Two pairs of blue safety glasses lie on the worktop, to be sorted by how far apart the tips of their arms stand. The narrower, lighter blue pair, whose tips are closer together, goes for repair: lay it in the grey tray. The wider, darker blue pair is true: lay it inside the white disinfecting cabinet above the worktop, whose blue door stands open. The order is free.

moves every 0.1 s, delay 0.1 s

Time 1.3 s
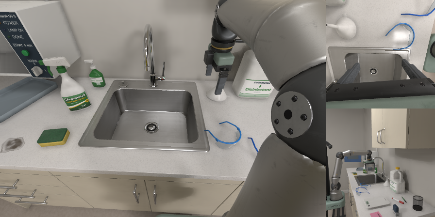C543 R548576364504600505505505400110e541524271 E503543

hold
E510498
E535492
E567485
E597478
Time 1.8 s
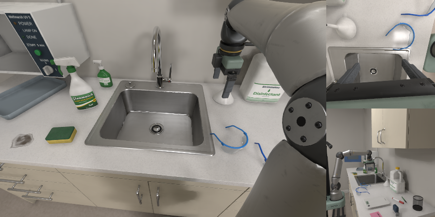C541 R565576356505600504493505400110e547525265 E510541

E612475
E610476
E589481
E555488
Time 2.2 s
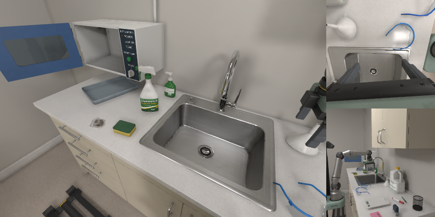C535 R619579309507600501446505416110e559527238 E539535

hold
hold
hold
hold
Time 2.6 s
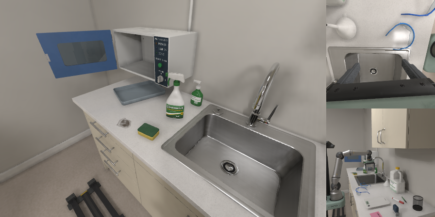C534 R624579302507600501441505419110e560528234 E542534

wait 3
B500496500
B500490500
B500483500
B500477500
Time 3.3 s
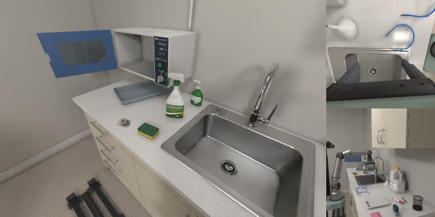C534 R624579302507600501441505419110e560528234 E542534

B500470500
B500463500
B500457500
B500452500
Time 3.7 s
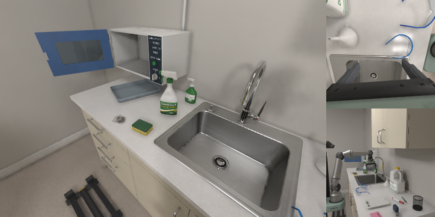C534 R624579302507600501441505419110e560528234 E542534

B500448500
B500444500
B500440500
B500436500
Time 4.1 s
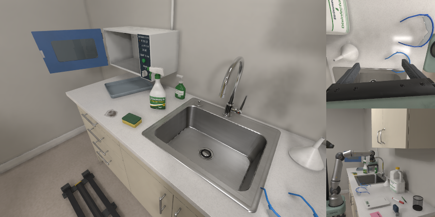C534 R624579302507600501441505419110e562528232 E542534

B500433500
B500431500
B500430500
B500429500
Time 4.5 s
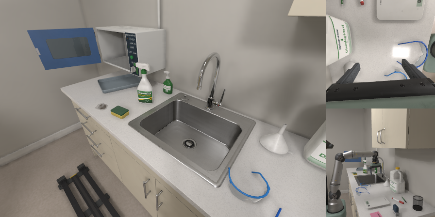C534 R624579302507600501441505419110e563528232 E542534

B500429499
B500430499
B500432500
B500434500
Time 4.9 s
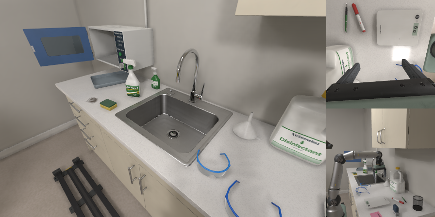C534 R624579302507600501441505419110e563528232 E542534

B500437500
B500440500
B500443500
B500448500
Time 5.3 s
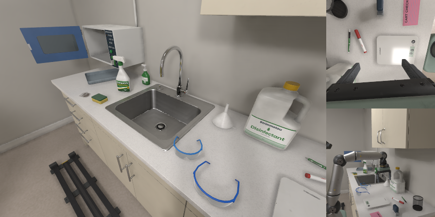C534 R624579302507600501441505419110e560528234 E542534

B500453500
B500459500
B500464500
B500470500
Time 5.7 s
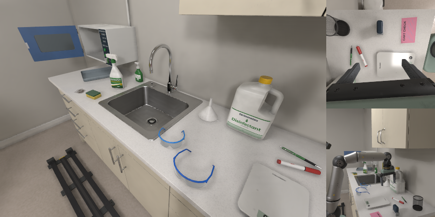C534 R624579302506600501441505419110e561528233 E542534

B500477500
B500484500
B500491500
hold
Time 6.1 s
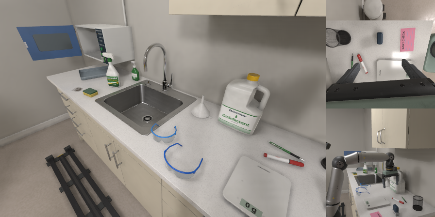C534 R624579302506600501441505419110e560528235 E542534

hold
hold
hold
R494502505501496498460
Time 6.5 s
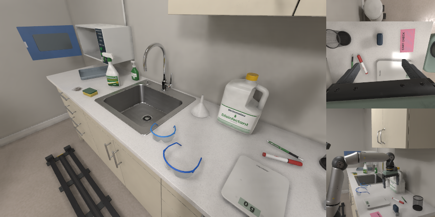C534 R624579302507600501441505419110e560528234 E542534

R488504511501492496460
R482506515502489494460
R480508518503487493485
R477507519503485492500
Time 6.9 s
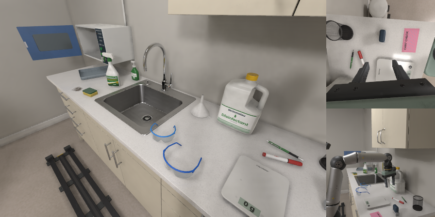C534 R618582307513599505453510412056e555527232 E542534

R476508520502484492500
R475508520503484492500
R475508520503484492500
R475507519503484492500
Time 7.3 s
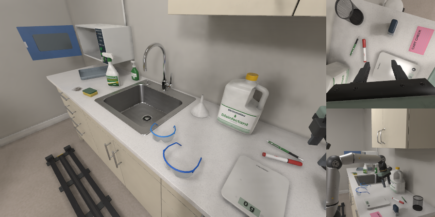C534 R606586317524596514480519404056e551526228 E542534

R474508519503484493500
R474508518503485492500
R473507518503485492500
R473507517503484492500
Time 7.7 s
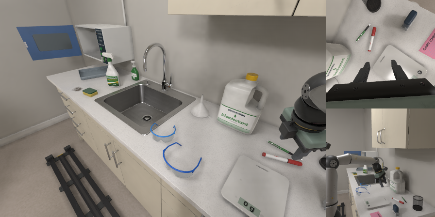C534 R594589326531592525506524403056e547526225 E542534

R473508517503484492500
R471508516503484492500
R471507515503484493500
R470507514503484493500
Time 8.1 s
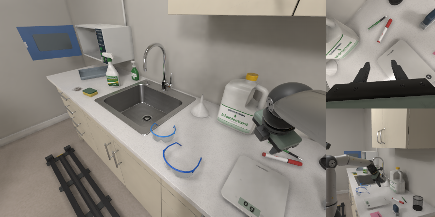C534 R583592332534587536530526408056e545526223 E542534

R470508513503485492500
R469508511503484492500
R468507509503484492500
R467507507503484492500
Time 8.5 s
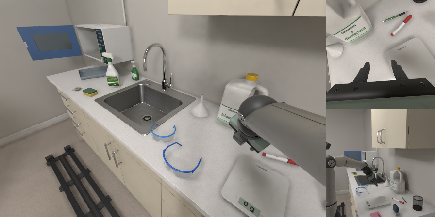C534 R569595337534581548554524420056e543526221 E542534

R467508506503484492500
R467508505503484492500
R467507504502485493500
R466507502502484493500
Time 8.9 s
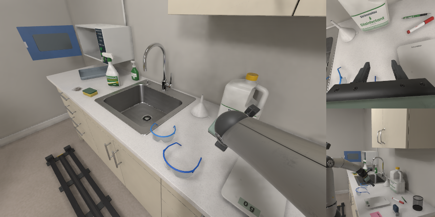C534 R553599340530574560577518439056e542526220 E542534

R467508501503484492500
R467507500503484492500
R466507500503484492500
R465508499503484492500
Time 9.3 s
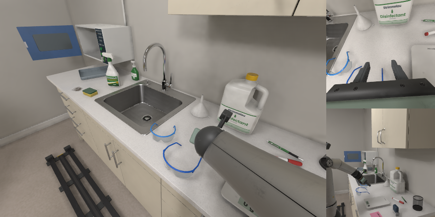C534 R540602340524569569590511458056e541526218 E542534

R465508498503484492500
R466508498503485493500
R466508497503485493500
R466508496502484492500
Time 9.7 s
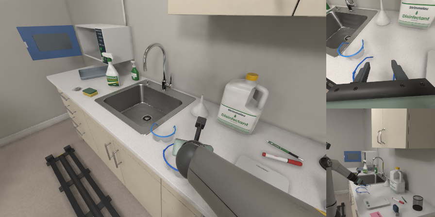C534 R524606339515563577598501481056e540526219 E542534

R466508495502484492500
R467507496503485493500
R470507496503486494500
R476506496502489495500
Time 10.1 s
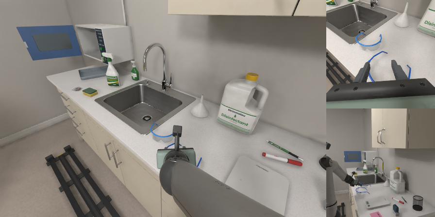C534 R509609337503559581599489504056e540526221 E542534

R482504497501492496500
R490502498
R497500499500499499500
R500500500500499500500
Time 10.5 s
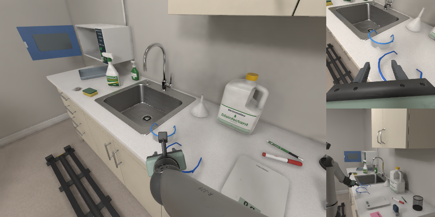C534 R503610336498557582598484513056e540526222 E542534

hold
hold
R499507506
R498515513
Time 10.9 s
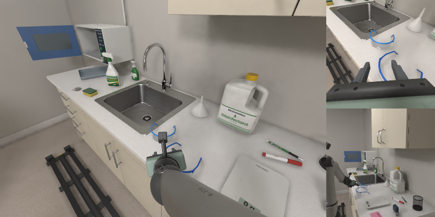C534 R503611337497557582598484514056e541526225 E542534

R498521517
R497523515
R498521512
R499515507
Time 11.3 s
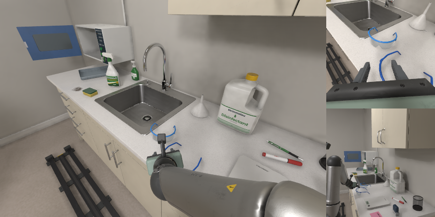C534 R502620343497558582598484514056e546528242 E542534

R500508502
hold
hold
R500500500500500500460
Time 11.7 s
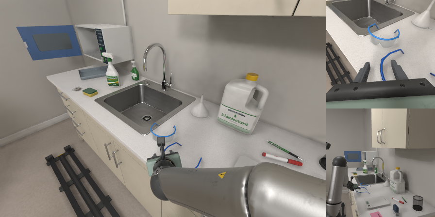C534 R502623344497557582598484514056e547529245 E542534

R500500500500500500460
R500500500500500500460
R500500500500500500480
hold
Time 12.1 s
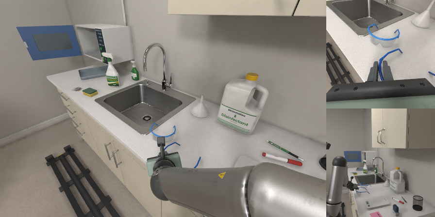C534 R502623344497557582598484514008e547529245 E542534

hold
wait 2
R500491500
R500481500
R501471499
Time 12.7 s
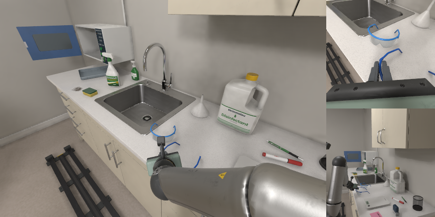C534 R502619344497557582598484514009e546528241 E542534

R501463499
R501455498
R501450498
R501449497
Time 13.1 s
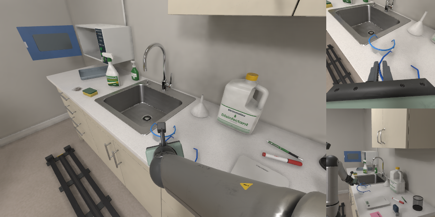C534 R502600344497557582598484514000e541526224 E542534

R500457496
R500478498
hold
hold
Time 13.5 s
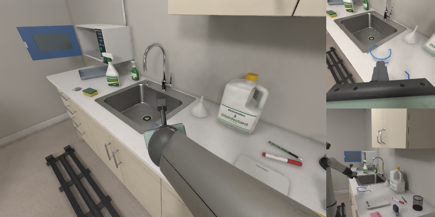C534 R502589343497557582598485514000e540526217 E542534

hold
R500508498500500500540
R501516496500499500540
R501523494500499500540
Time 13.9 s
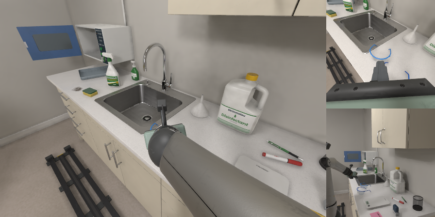C534 R502592342497557582598484515039e539526217 E542534

R501528493499499500517
R501531492499499500500
R502530492500498500500
R501525493
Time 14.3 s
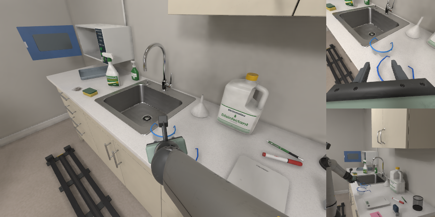C534 R503603339496558581597484516056e538526219 E542534

R500519495
R500511498
hold
hold
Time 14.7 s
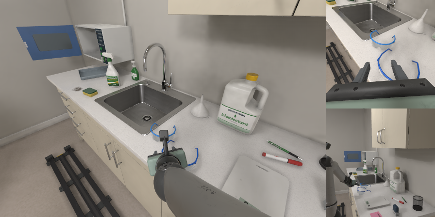C534 R503610337495558581597484517056e539526222 E542534

hold
R499507506499496500500
R497515513499493500500
R497521516500491500500
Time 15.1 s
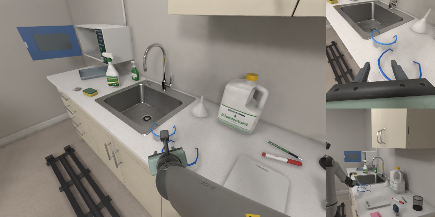C534 R503614340491559580596484522056e542526228 E542534

R496522514500490500500
R496520511500492500500
R497516507500495500500
R498509502
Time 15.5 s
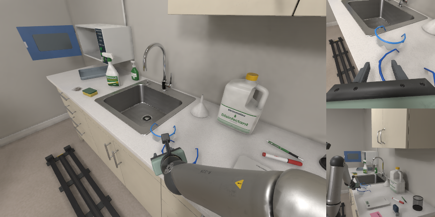C534 R501623345481559579593484534056e549528242 E542534

hold
hold
R500500500500500500460
R500500500500500500460
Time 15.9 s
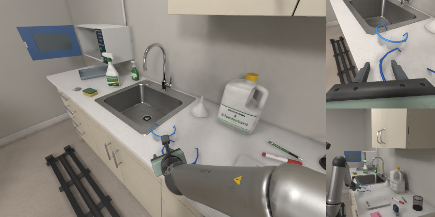C534 R501623345481559579593484534045e550528243 E542534

R500500500500500500460
R500500500500500500484
hold
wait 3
R501490499
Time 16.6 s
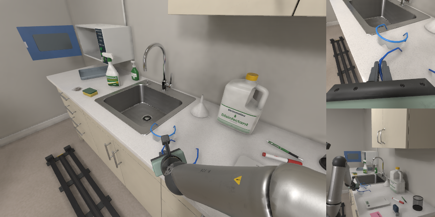C534 R501623345481559579593484534008e550528243 E542534

R502480499501501500500
R504472498501503500500
R506468500500503500500
R507467501500504500500
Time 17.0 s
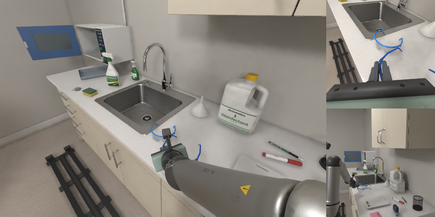C534 R503612345484558580594484531008e544526230 E542534

R508472503500506500500
R509475504500507500500
R510476504500508500500
R513471507500510500500
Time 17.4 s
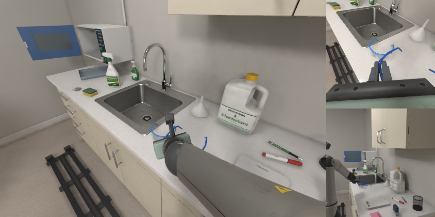C534 R507600346492558581597484521008e540526223 E542534

R519460511500513500500
R522455512500514500500
R522455511500514499500
R520461510500512499500
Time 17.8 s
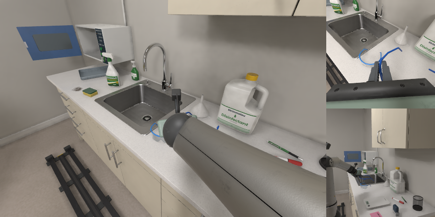C534 R517579352510558581599484499008e541526221 E542534

R515469508500510500500
R510480506500506500500
R504492503
R501499501501501500500
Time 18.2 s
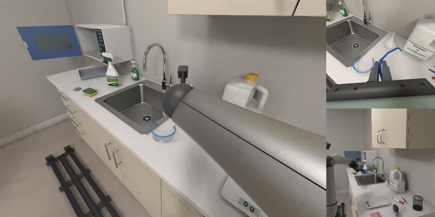C534 R520572354516558580598484492008e541526223 E542534

R500500500
hold
B500501500
B500503500
B500507500
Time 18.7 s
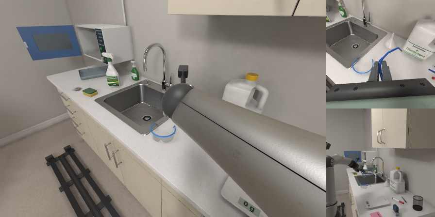C534 R520572354517558580598484491008e541526223 E542534

B500511500
B500514500
B500517500
B500521500
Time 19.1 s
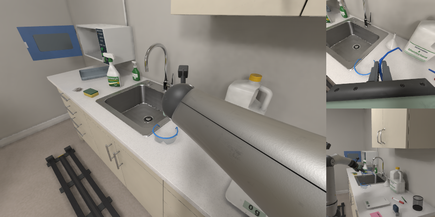C534 R520572354516558580598484491008e540526223 E542534

B500524500
B500527500
B500531500
B500534500
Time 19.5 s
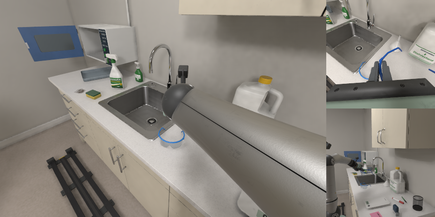C534 R520572354516558580598484491008e540526224 E542534

B500537500
B500540500
B500544500
B500546500
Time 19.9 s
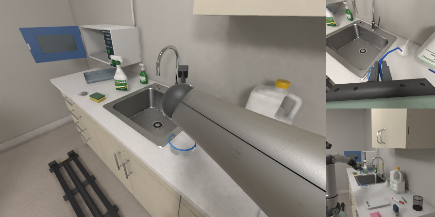C534 R520572354516558580598484491008e539526224 E542534

B500548500
B500551500
B500554500
B500557500
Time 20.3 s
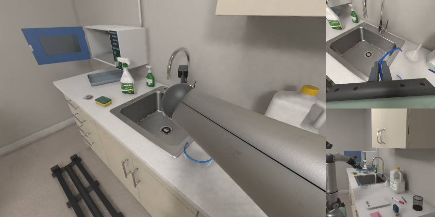C534 R520572354516558580598484491008e541526223 E542534

B500559500
B500560501
B500562501
B500565500
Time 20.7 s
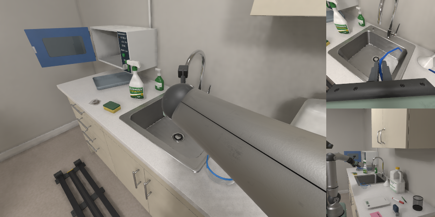C534 R520572354517558580598484491008e539526225 E542534

B500567500
B500568500
B500569500
B500570500
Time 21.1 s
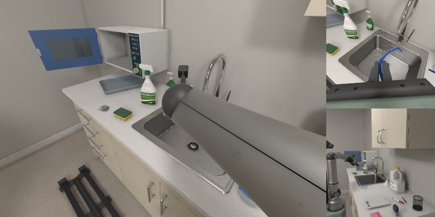C534 R520572354516558580598484491008e538526225 E542534

B500572500
B500572500
B500573500
B500574500
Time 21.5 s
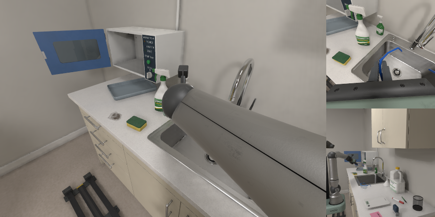C534 R520572354517558580598484491008e538526225 E542534

B500575500
B500574500
B500574500
B500575500
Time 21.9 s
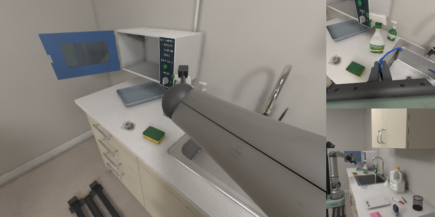C534 R520572354517558580598484491008e538526225 E542534

B500574500
B500574500
B500573501
B500572501
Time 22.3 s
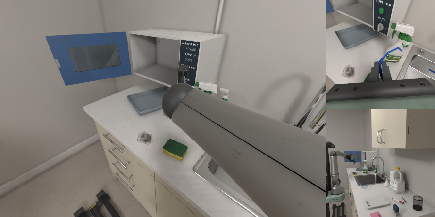C534 R520572354516558580598484491008e538526225 E542534

B500571500
B500571500
B500569500
B500568500
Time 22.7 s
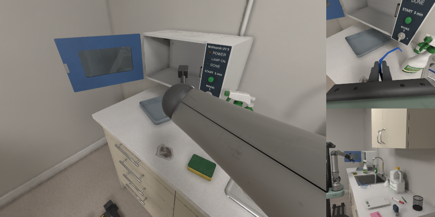C534 R520572354517558580598484491008e538526225 E542534

B500567500
B500565500
B500563500
B500560500
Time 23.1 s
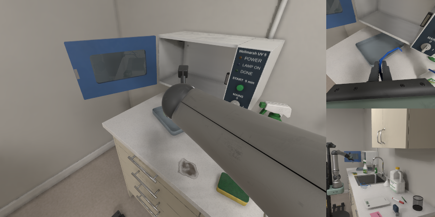C534 R520572354517558580598484491008e539526225 E542534

B500558500
B500556500
B500554500
B500551500
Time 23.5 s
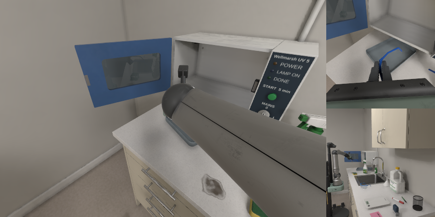C534 R520572354517558580598484491008e539526224 E542534

B500549500
B500546500
B500543500
B500540500
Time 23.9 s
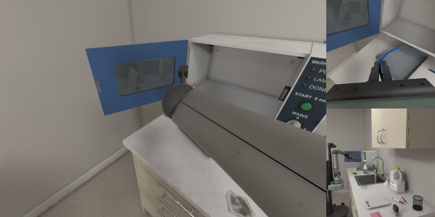C534 R520572354517558580598484491008e541526223 E542534

B500538500
B500534500
B500531500
B500528500
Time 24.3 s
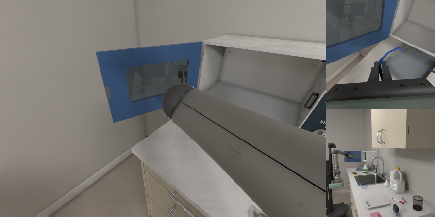C534 R520572354517558580598484491008e540526223 E542534

B500525500
B500521500
B500517500
B500514500
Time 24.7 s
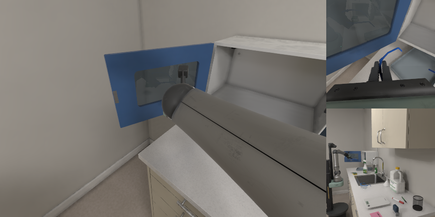C534 R520572354517558580598484491008e541526223 E542534

B501510500
B500507500
hold
hold
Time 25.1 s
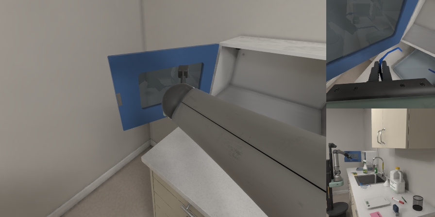C534 R520572354517557580598484491008e542526223 E542534

hold
hold
hold
R502500500
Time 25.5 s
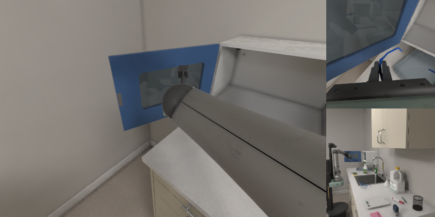C534 R520572354517558580598484491008e541526222 E542534

R513500499500503500500
R528500498499507500500
R540500496499510501500
R548500495499511501500
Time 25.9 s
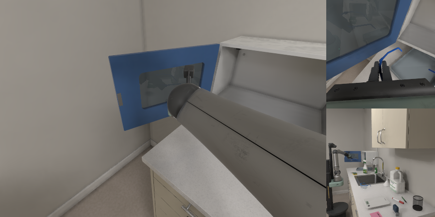C534 R528572353522558578598485484008e541526221 E542534

R553499495499512500500
R555500495499514500500
R555500496499514501500
R556500498498514501500
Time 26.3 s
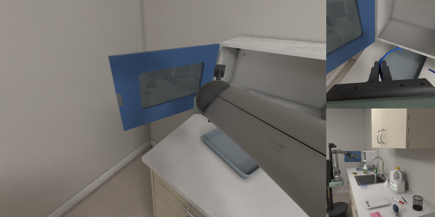C534 R552572351536560572593485466008e541526220 E542534

R554502504498513500500
R551504512499511500500
R548506522500507500500
R543507530
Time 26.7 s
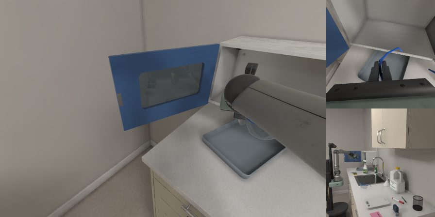C534 R578573356548562563585485450008e547526230 E542534

R538508535
R534508539
R532507541
R532506541
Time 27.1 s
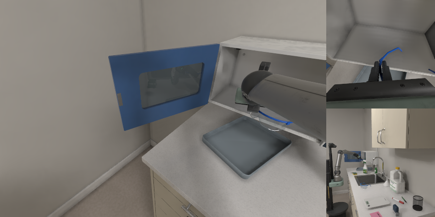C534 R594577373548562562585485449008e558530247 E542534

R531505538
R529504535
R523503528
R517504522
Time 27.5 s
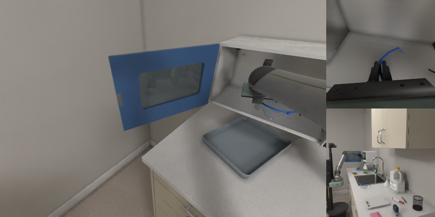C534 R607579388548562562585485449008e568537261 E542534

R511506515
R507509510
R503506504
R500502501
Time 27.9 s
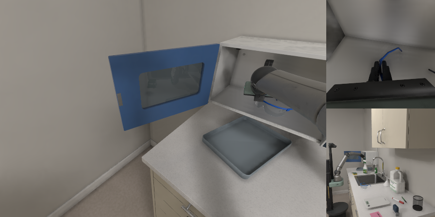C534 R611582393548561563585485449008e570541266 E542534

hold
hold
R500500500500500500540
R500500500500500500540
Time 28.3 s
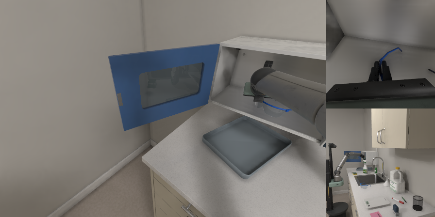C534 R610582393548561563585485449022e570541266 E542534

R500500500500500500540
R500500500500500500523
hold
hold
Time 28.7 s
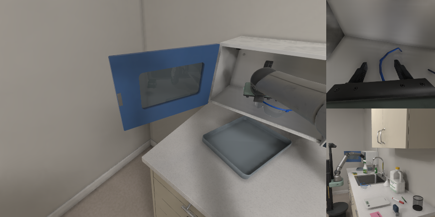C534 R611582393548561563585485449071e570541266 E542534

R499499499
R495495492
R490490484
R484487473
R480487465
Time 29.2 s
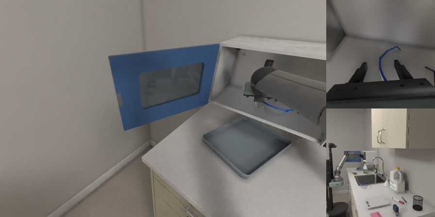C534 R607579388548561563585485450071e567536259 E542534

R476483460
R475482458
R474484456
R472488455499500501486
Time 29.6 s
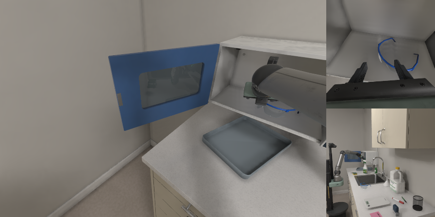C534 R597572370548561563585485449071e556528240 E542534

R469496457
R468503460501499501500
R465513470504495504500
R465522480507492507500
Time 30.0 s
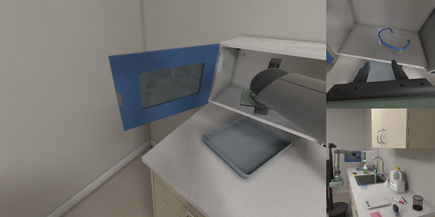C534 R583571351546560565586488451057e543526222 E542534

R472524490507492507500
R479519496505494505500
R489511499502497503500
R496504500
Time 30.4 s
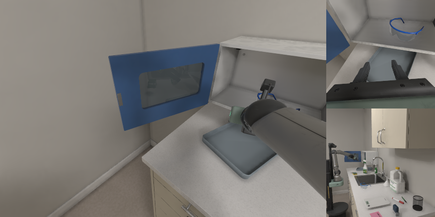C534 R572580347534557575591499459057e539526216 E542534

hold
hold
hold
B501498500
B501495501
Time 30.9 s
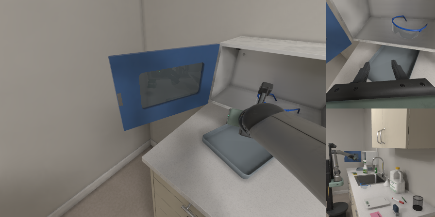C534 R571580347533558575592500460057e539526216 E542534

B499492502
B499488502
B501485502
B500481503
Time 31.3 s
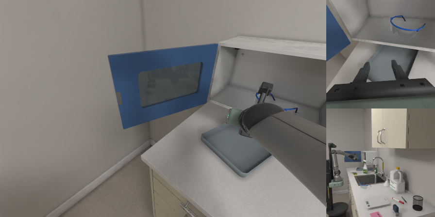C534 R571580347533558575591500460057e540526215 E542534

B499478504
B500475504
B500472505
B500469506
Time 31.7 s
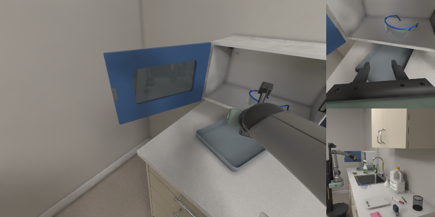C534 R571581347533558575591500460057e540526215 E542534

B499466506
B499463506
B499460507
B498457507
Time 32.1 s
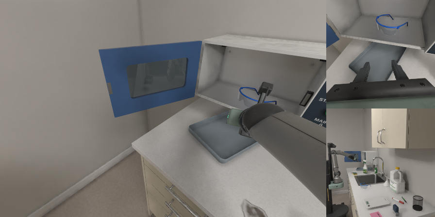C534 R571580347533558575591500460057e540526214 E542534

B498454508
B498452508
B498450509
B497447509
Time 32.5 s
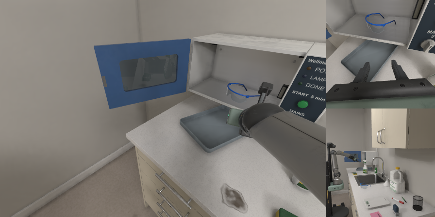C534 R571580347533558575591500460057e541526214 E542534

B496444509
B495442510
B495439511
B495438511
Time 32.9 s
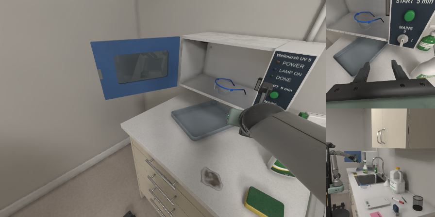C534 R571580347533557575591500460057e539526216 E542534

B494437510
B493435511
B492432512
B492431512
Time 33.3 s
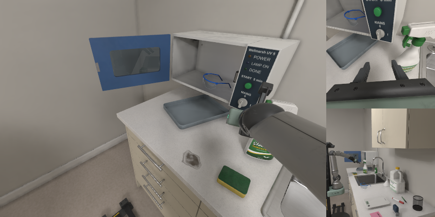C534 R571581347533558575591500460057e541526213 E542534

B491431511
B490430512
B489428512
B488428512
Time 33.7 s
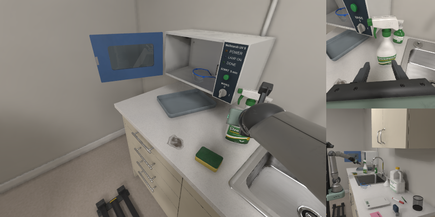C534 R571580347533558575591500460057e541526213 E542534

B488428512
B487427513
B486427513
B485426513
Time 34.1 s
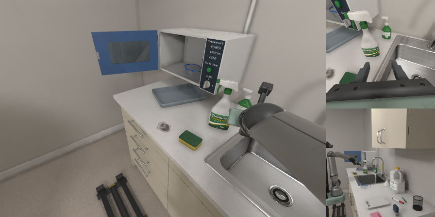C534 R571580347533558575591500460057e539526216 E542534

B484427513
B484427512
B484428512
B482428512
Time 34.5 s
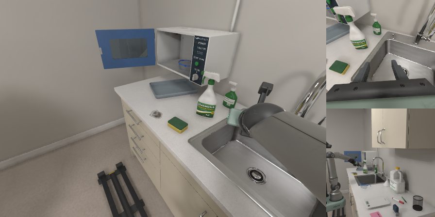C534 R571581347533558575591500460057e541526212 E542534

B482429513
B482430513
B481432512
B481433511
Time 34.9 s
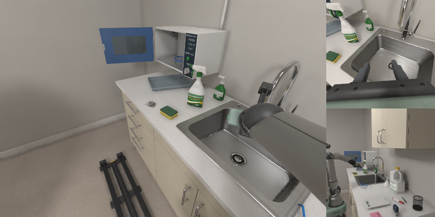C534 R571581347533558575591500460057e541526213 E542534

B481434511
B480436512
B480437512
B481439511
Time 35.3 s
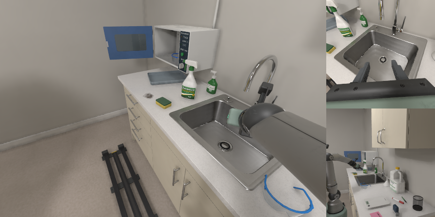C534 R571580347533558575591500460057e541526213 E542534

B480441510
B480443510
B481445510
B482448509
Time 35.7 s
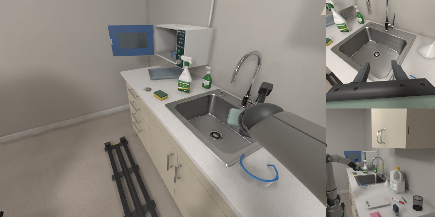C534 R571580347533558575591500460057e540526213 E542534

B482451509
B482453509
B483455508
B483458508
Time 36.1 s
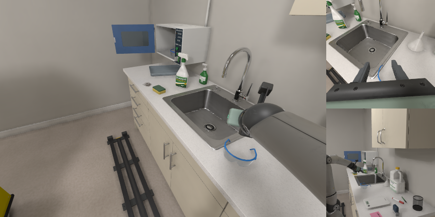C534 R571580347533558575591500460057e540526214 E542534

B484460507
B486463507
B486466506
B486469506
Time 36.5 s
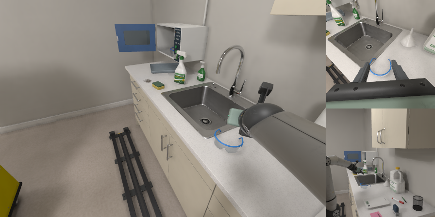C534 R571581347533558575591500460057e539526214 E542534

B488472505
B490475505
B490478504
B491481504
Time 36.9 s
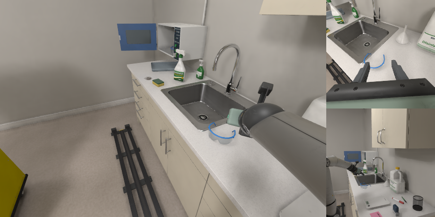C534 R571581347533558575592500460057e539526215 E542534

B493483503
B494487502
B495490502
B497493502
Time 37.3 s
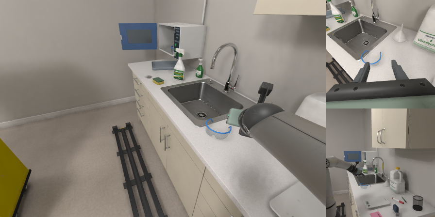C534 R571580347533558575592500460057e539526216 E542534

B498496501
hold
hold
hold
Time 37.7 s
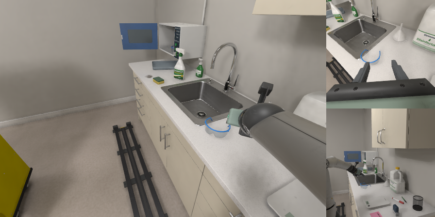C534 R571580347533558575592500460057e539526216 E542534

hold
hold
R497507509500496499500
R493514518501491498500
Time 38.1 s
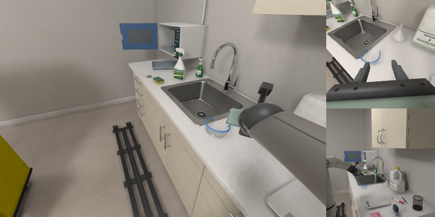C534 R571581349532557576592499462057e540526218 E542534

R491520526501487497500
R489523529501484496500
R488526533501483496500
R487527534501483496500
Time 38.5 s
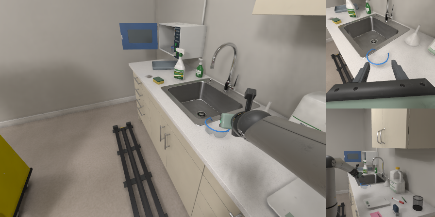C534 R566592361517555582598494483057e548526230 E542534

R486527534501482496500
R486527533502482496500
R489525532502483496500
R488524529501484496500
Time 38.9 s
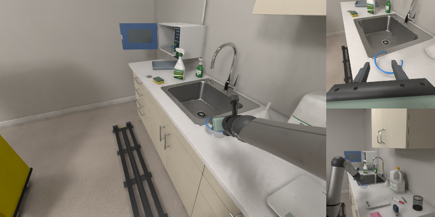C534 R560603376498553585599488510057e560530246 E542534

R492519523501488497500
R494514517501491498500
R496507509501494499500
hold
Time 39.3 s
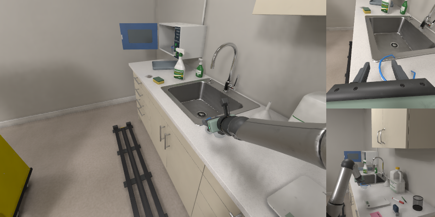C534 R557610384487552584596484524057e570535255 E542534

hold
R499500500
hold
R499501501
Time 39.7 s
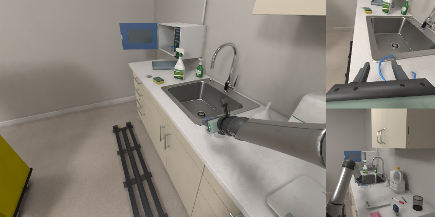C534 R557610384487552584596484524057e570535255 E542534

R499508506
R498516511
R496521515e481506523
R496523514e477507524
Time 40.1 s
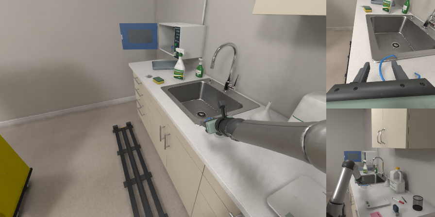C534 R556616388487552584596485524057e565537262 E542534

R496521511e481507520
R499515506
R500508502
hold
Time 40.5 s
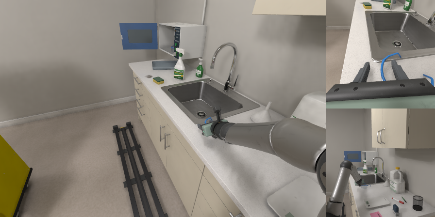C534 R555623392487552584596484524057e560540268 E542534

R500500500
R500500500499500500460
R500500500499500500460
R500500500500500500460
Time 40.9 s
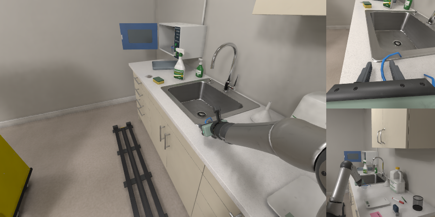C534 R555623392487553584596485524017e560540268 E542534

R500500500500500500483
hold
hold
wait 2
R500493500
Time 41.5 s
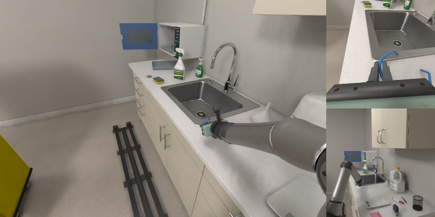C534 R555623392487553584596485524009e561540268 E542534

R500485500501500500500
R499477500
R499471500500501500500
R499464499500504500500
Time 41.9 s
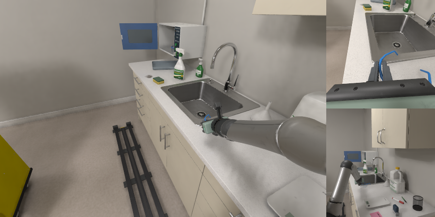C534 R555615392487552584596484524009e565538263 E542534

R498460498501507500500
R496462498500509500500
R497467498500511500500
R498474498500510500500
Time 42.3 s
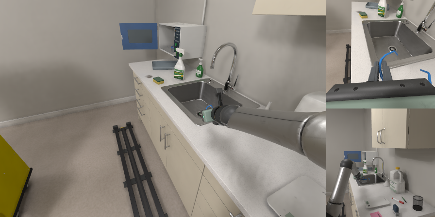C534 R554599391497552585598484513009e562534256 E542534

R496479498500507500500
R500489499500504500500
R499496500
hold
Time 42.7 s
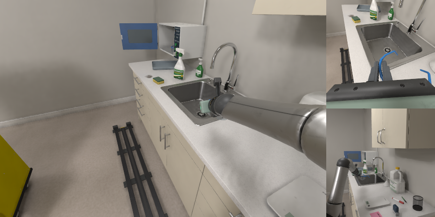C534 R553591390505552585599484504009e560533255 E542534

hold
hold
B501502500
B503505500
B505509500
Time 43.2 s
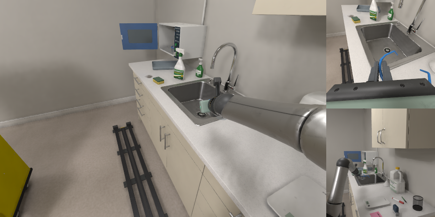C534 R553591390505552585599484504009e560533255 E542534

B506514500
B507517500
B509520500
B511524500
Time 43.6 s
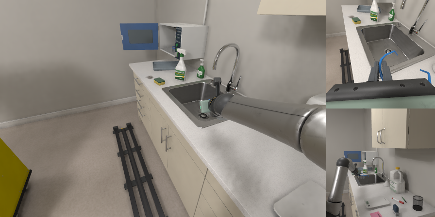C534 R553591390505552585599484504009e559533256 E542534

B513528500
B514531500
B516534500
B517537500
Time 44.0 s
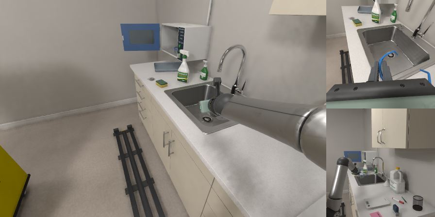C534 R553591390505552585599484504009e559533257 E542534

B518541500
B520544500
B521547500
B522549500
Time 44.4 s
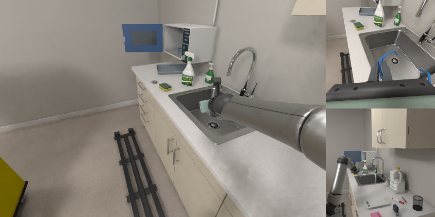C534 R553591390505552585599484504009e558533257 E542534

B524551500
B525554500
B525557500
B526558500
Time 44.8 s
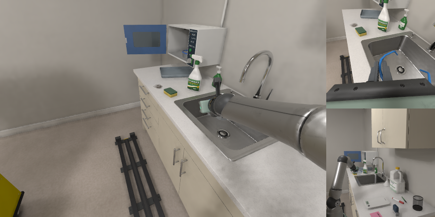C534 R553591390505552585599484504009e560533255 E542534

B528560500
B528562500
B528563500
B530564500
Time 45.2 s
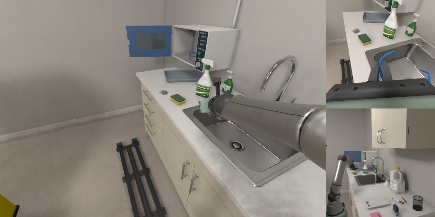C534 R553591390505552585599484504009e560533255 E542534

B530565500
B530567500
B530567500
B530567500
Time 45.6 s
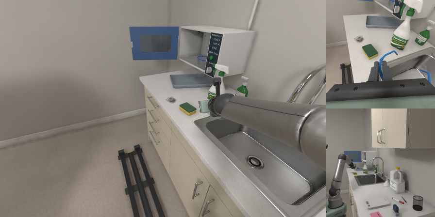C534 R553592390505552585599484504009e559533254 E542534

B531567500
B531567500
B530567500
B530567500
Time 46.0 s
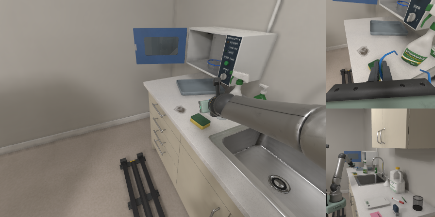C534 R553591390505552585599484504009e560533255 E542534

B530566500
B530565500
B529564500
B528562500
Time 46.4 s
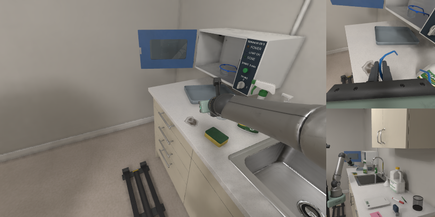C534 R553591390505552585599484504009e558533258 E542534

B528560500
B527559500
B526558500
B525555500
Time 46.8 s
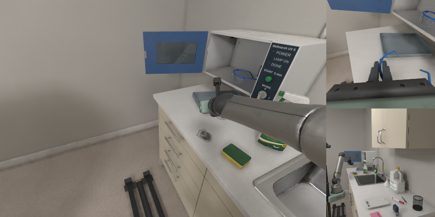C534 R553591390505552585599484504009e558533258 E542534

B524553500
B523550500
B522548500
B520545500
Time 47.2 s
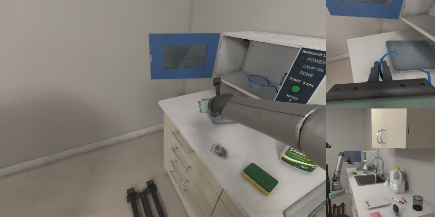C534 R553592390505552585599484504009e558533257 E542534

B519542500
B518539500
B516536500
B515533500
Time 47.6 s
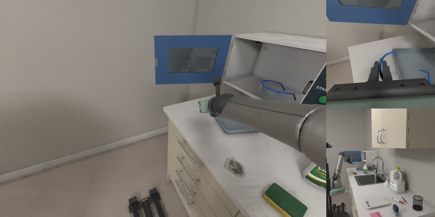C534 R553592390505552585599484504009e560533254 E542534

B514529500
B512526500
B510523500
B508519500
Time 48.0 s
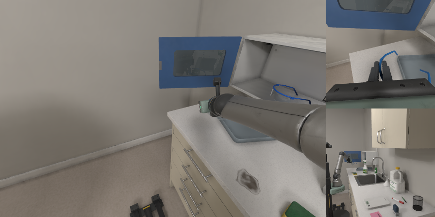C534 R553591390505552585599484504009e560533255 E542534

B507515500
B505511500
B503507500
B502504500
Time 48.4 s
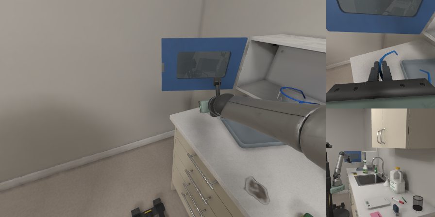C534 R553592390505552585599484504009e560533255 E542534

hold
hold
hold
hold
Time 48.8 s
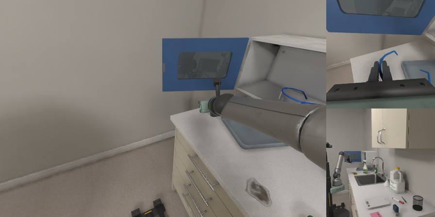C534 R553591390505552585599484504009e560533255 E542534

R502500500
R512502501500504500500
R525505502500508500500
R535508503499511499500
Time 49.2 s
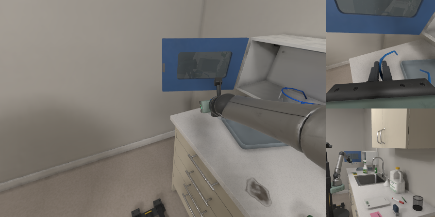C534 R559593391510552585599484498009e559533255 E542534

R544509504499513499500
R549509504499515499500
R550509503499516499500
R550511503499516499500
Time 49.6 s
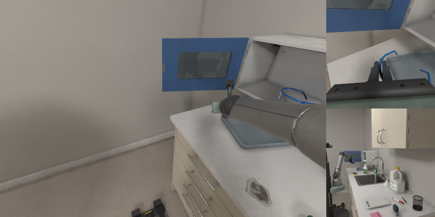C534 R577596392526553581596483480009e560535260 E542534

R547512504499516499500
R542516505499514499500
R536520507500510500500
R526527510500506500500
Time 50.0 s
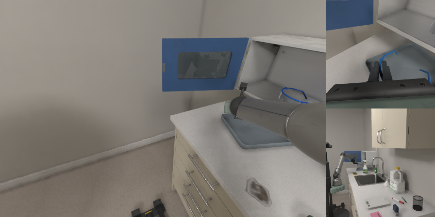C534 R597603394544554572590482459009e563540269 E542534

R515533512
R507532511
R504528506
R501522503
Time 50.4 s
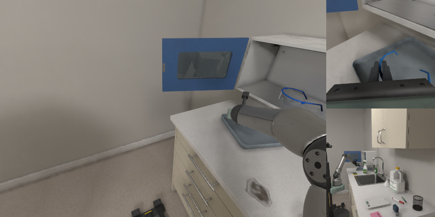C534 R603616399546554570588482456009e564546277 E542534

R500517501
R499509500
hold
hold
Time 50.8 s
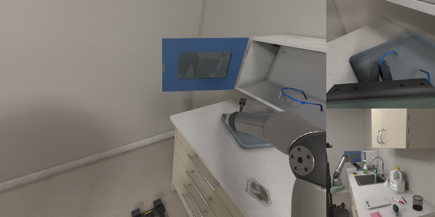C534 R603622399546554571588482456009e563547279 E542534

R501501500500500500540
R501501500500500500540
R500501500500500500536
hold
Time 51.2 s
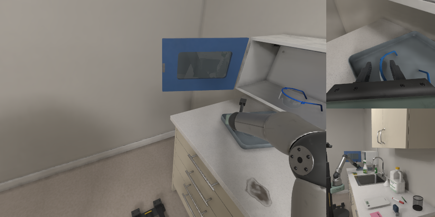C534 R603622399546554571588482456056e563548279 E542534

hold
hold
R500498499
R498491496
R496482491
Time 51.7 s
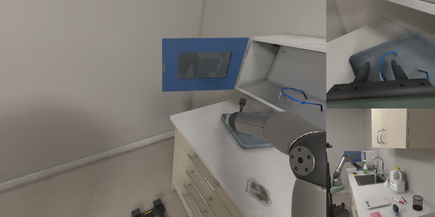C534 R603621398546554571588482456056e563546278 E542534

R493472484
R490466479
R487464476
R487466475
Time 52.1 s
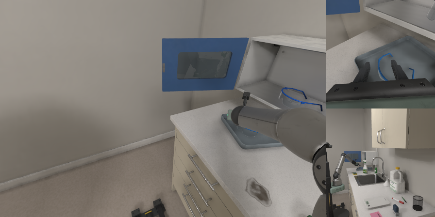C534 R598607390546554571588482456056e560538266 E542534

R489472478
R492480483
R496490492
R499497498
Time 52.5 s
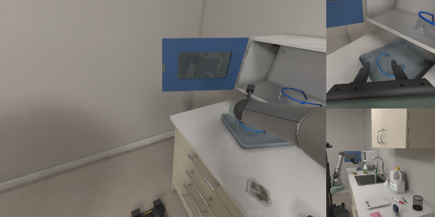C534 R595597383546554571588482456056e558534257 E542534

hold
hold
hold
hold
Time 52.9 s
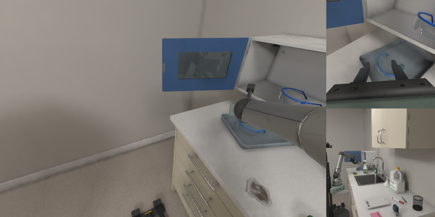C534 R595597383546554571588482456056e558534257 E542534

hold
hold
hold
hold
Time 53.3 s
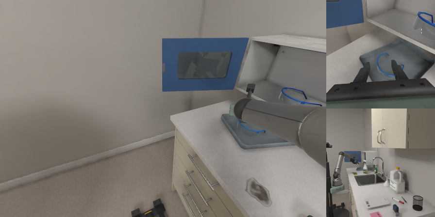C534 R595597383546554571588482456056e558534257 E542534

done
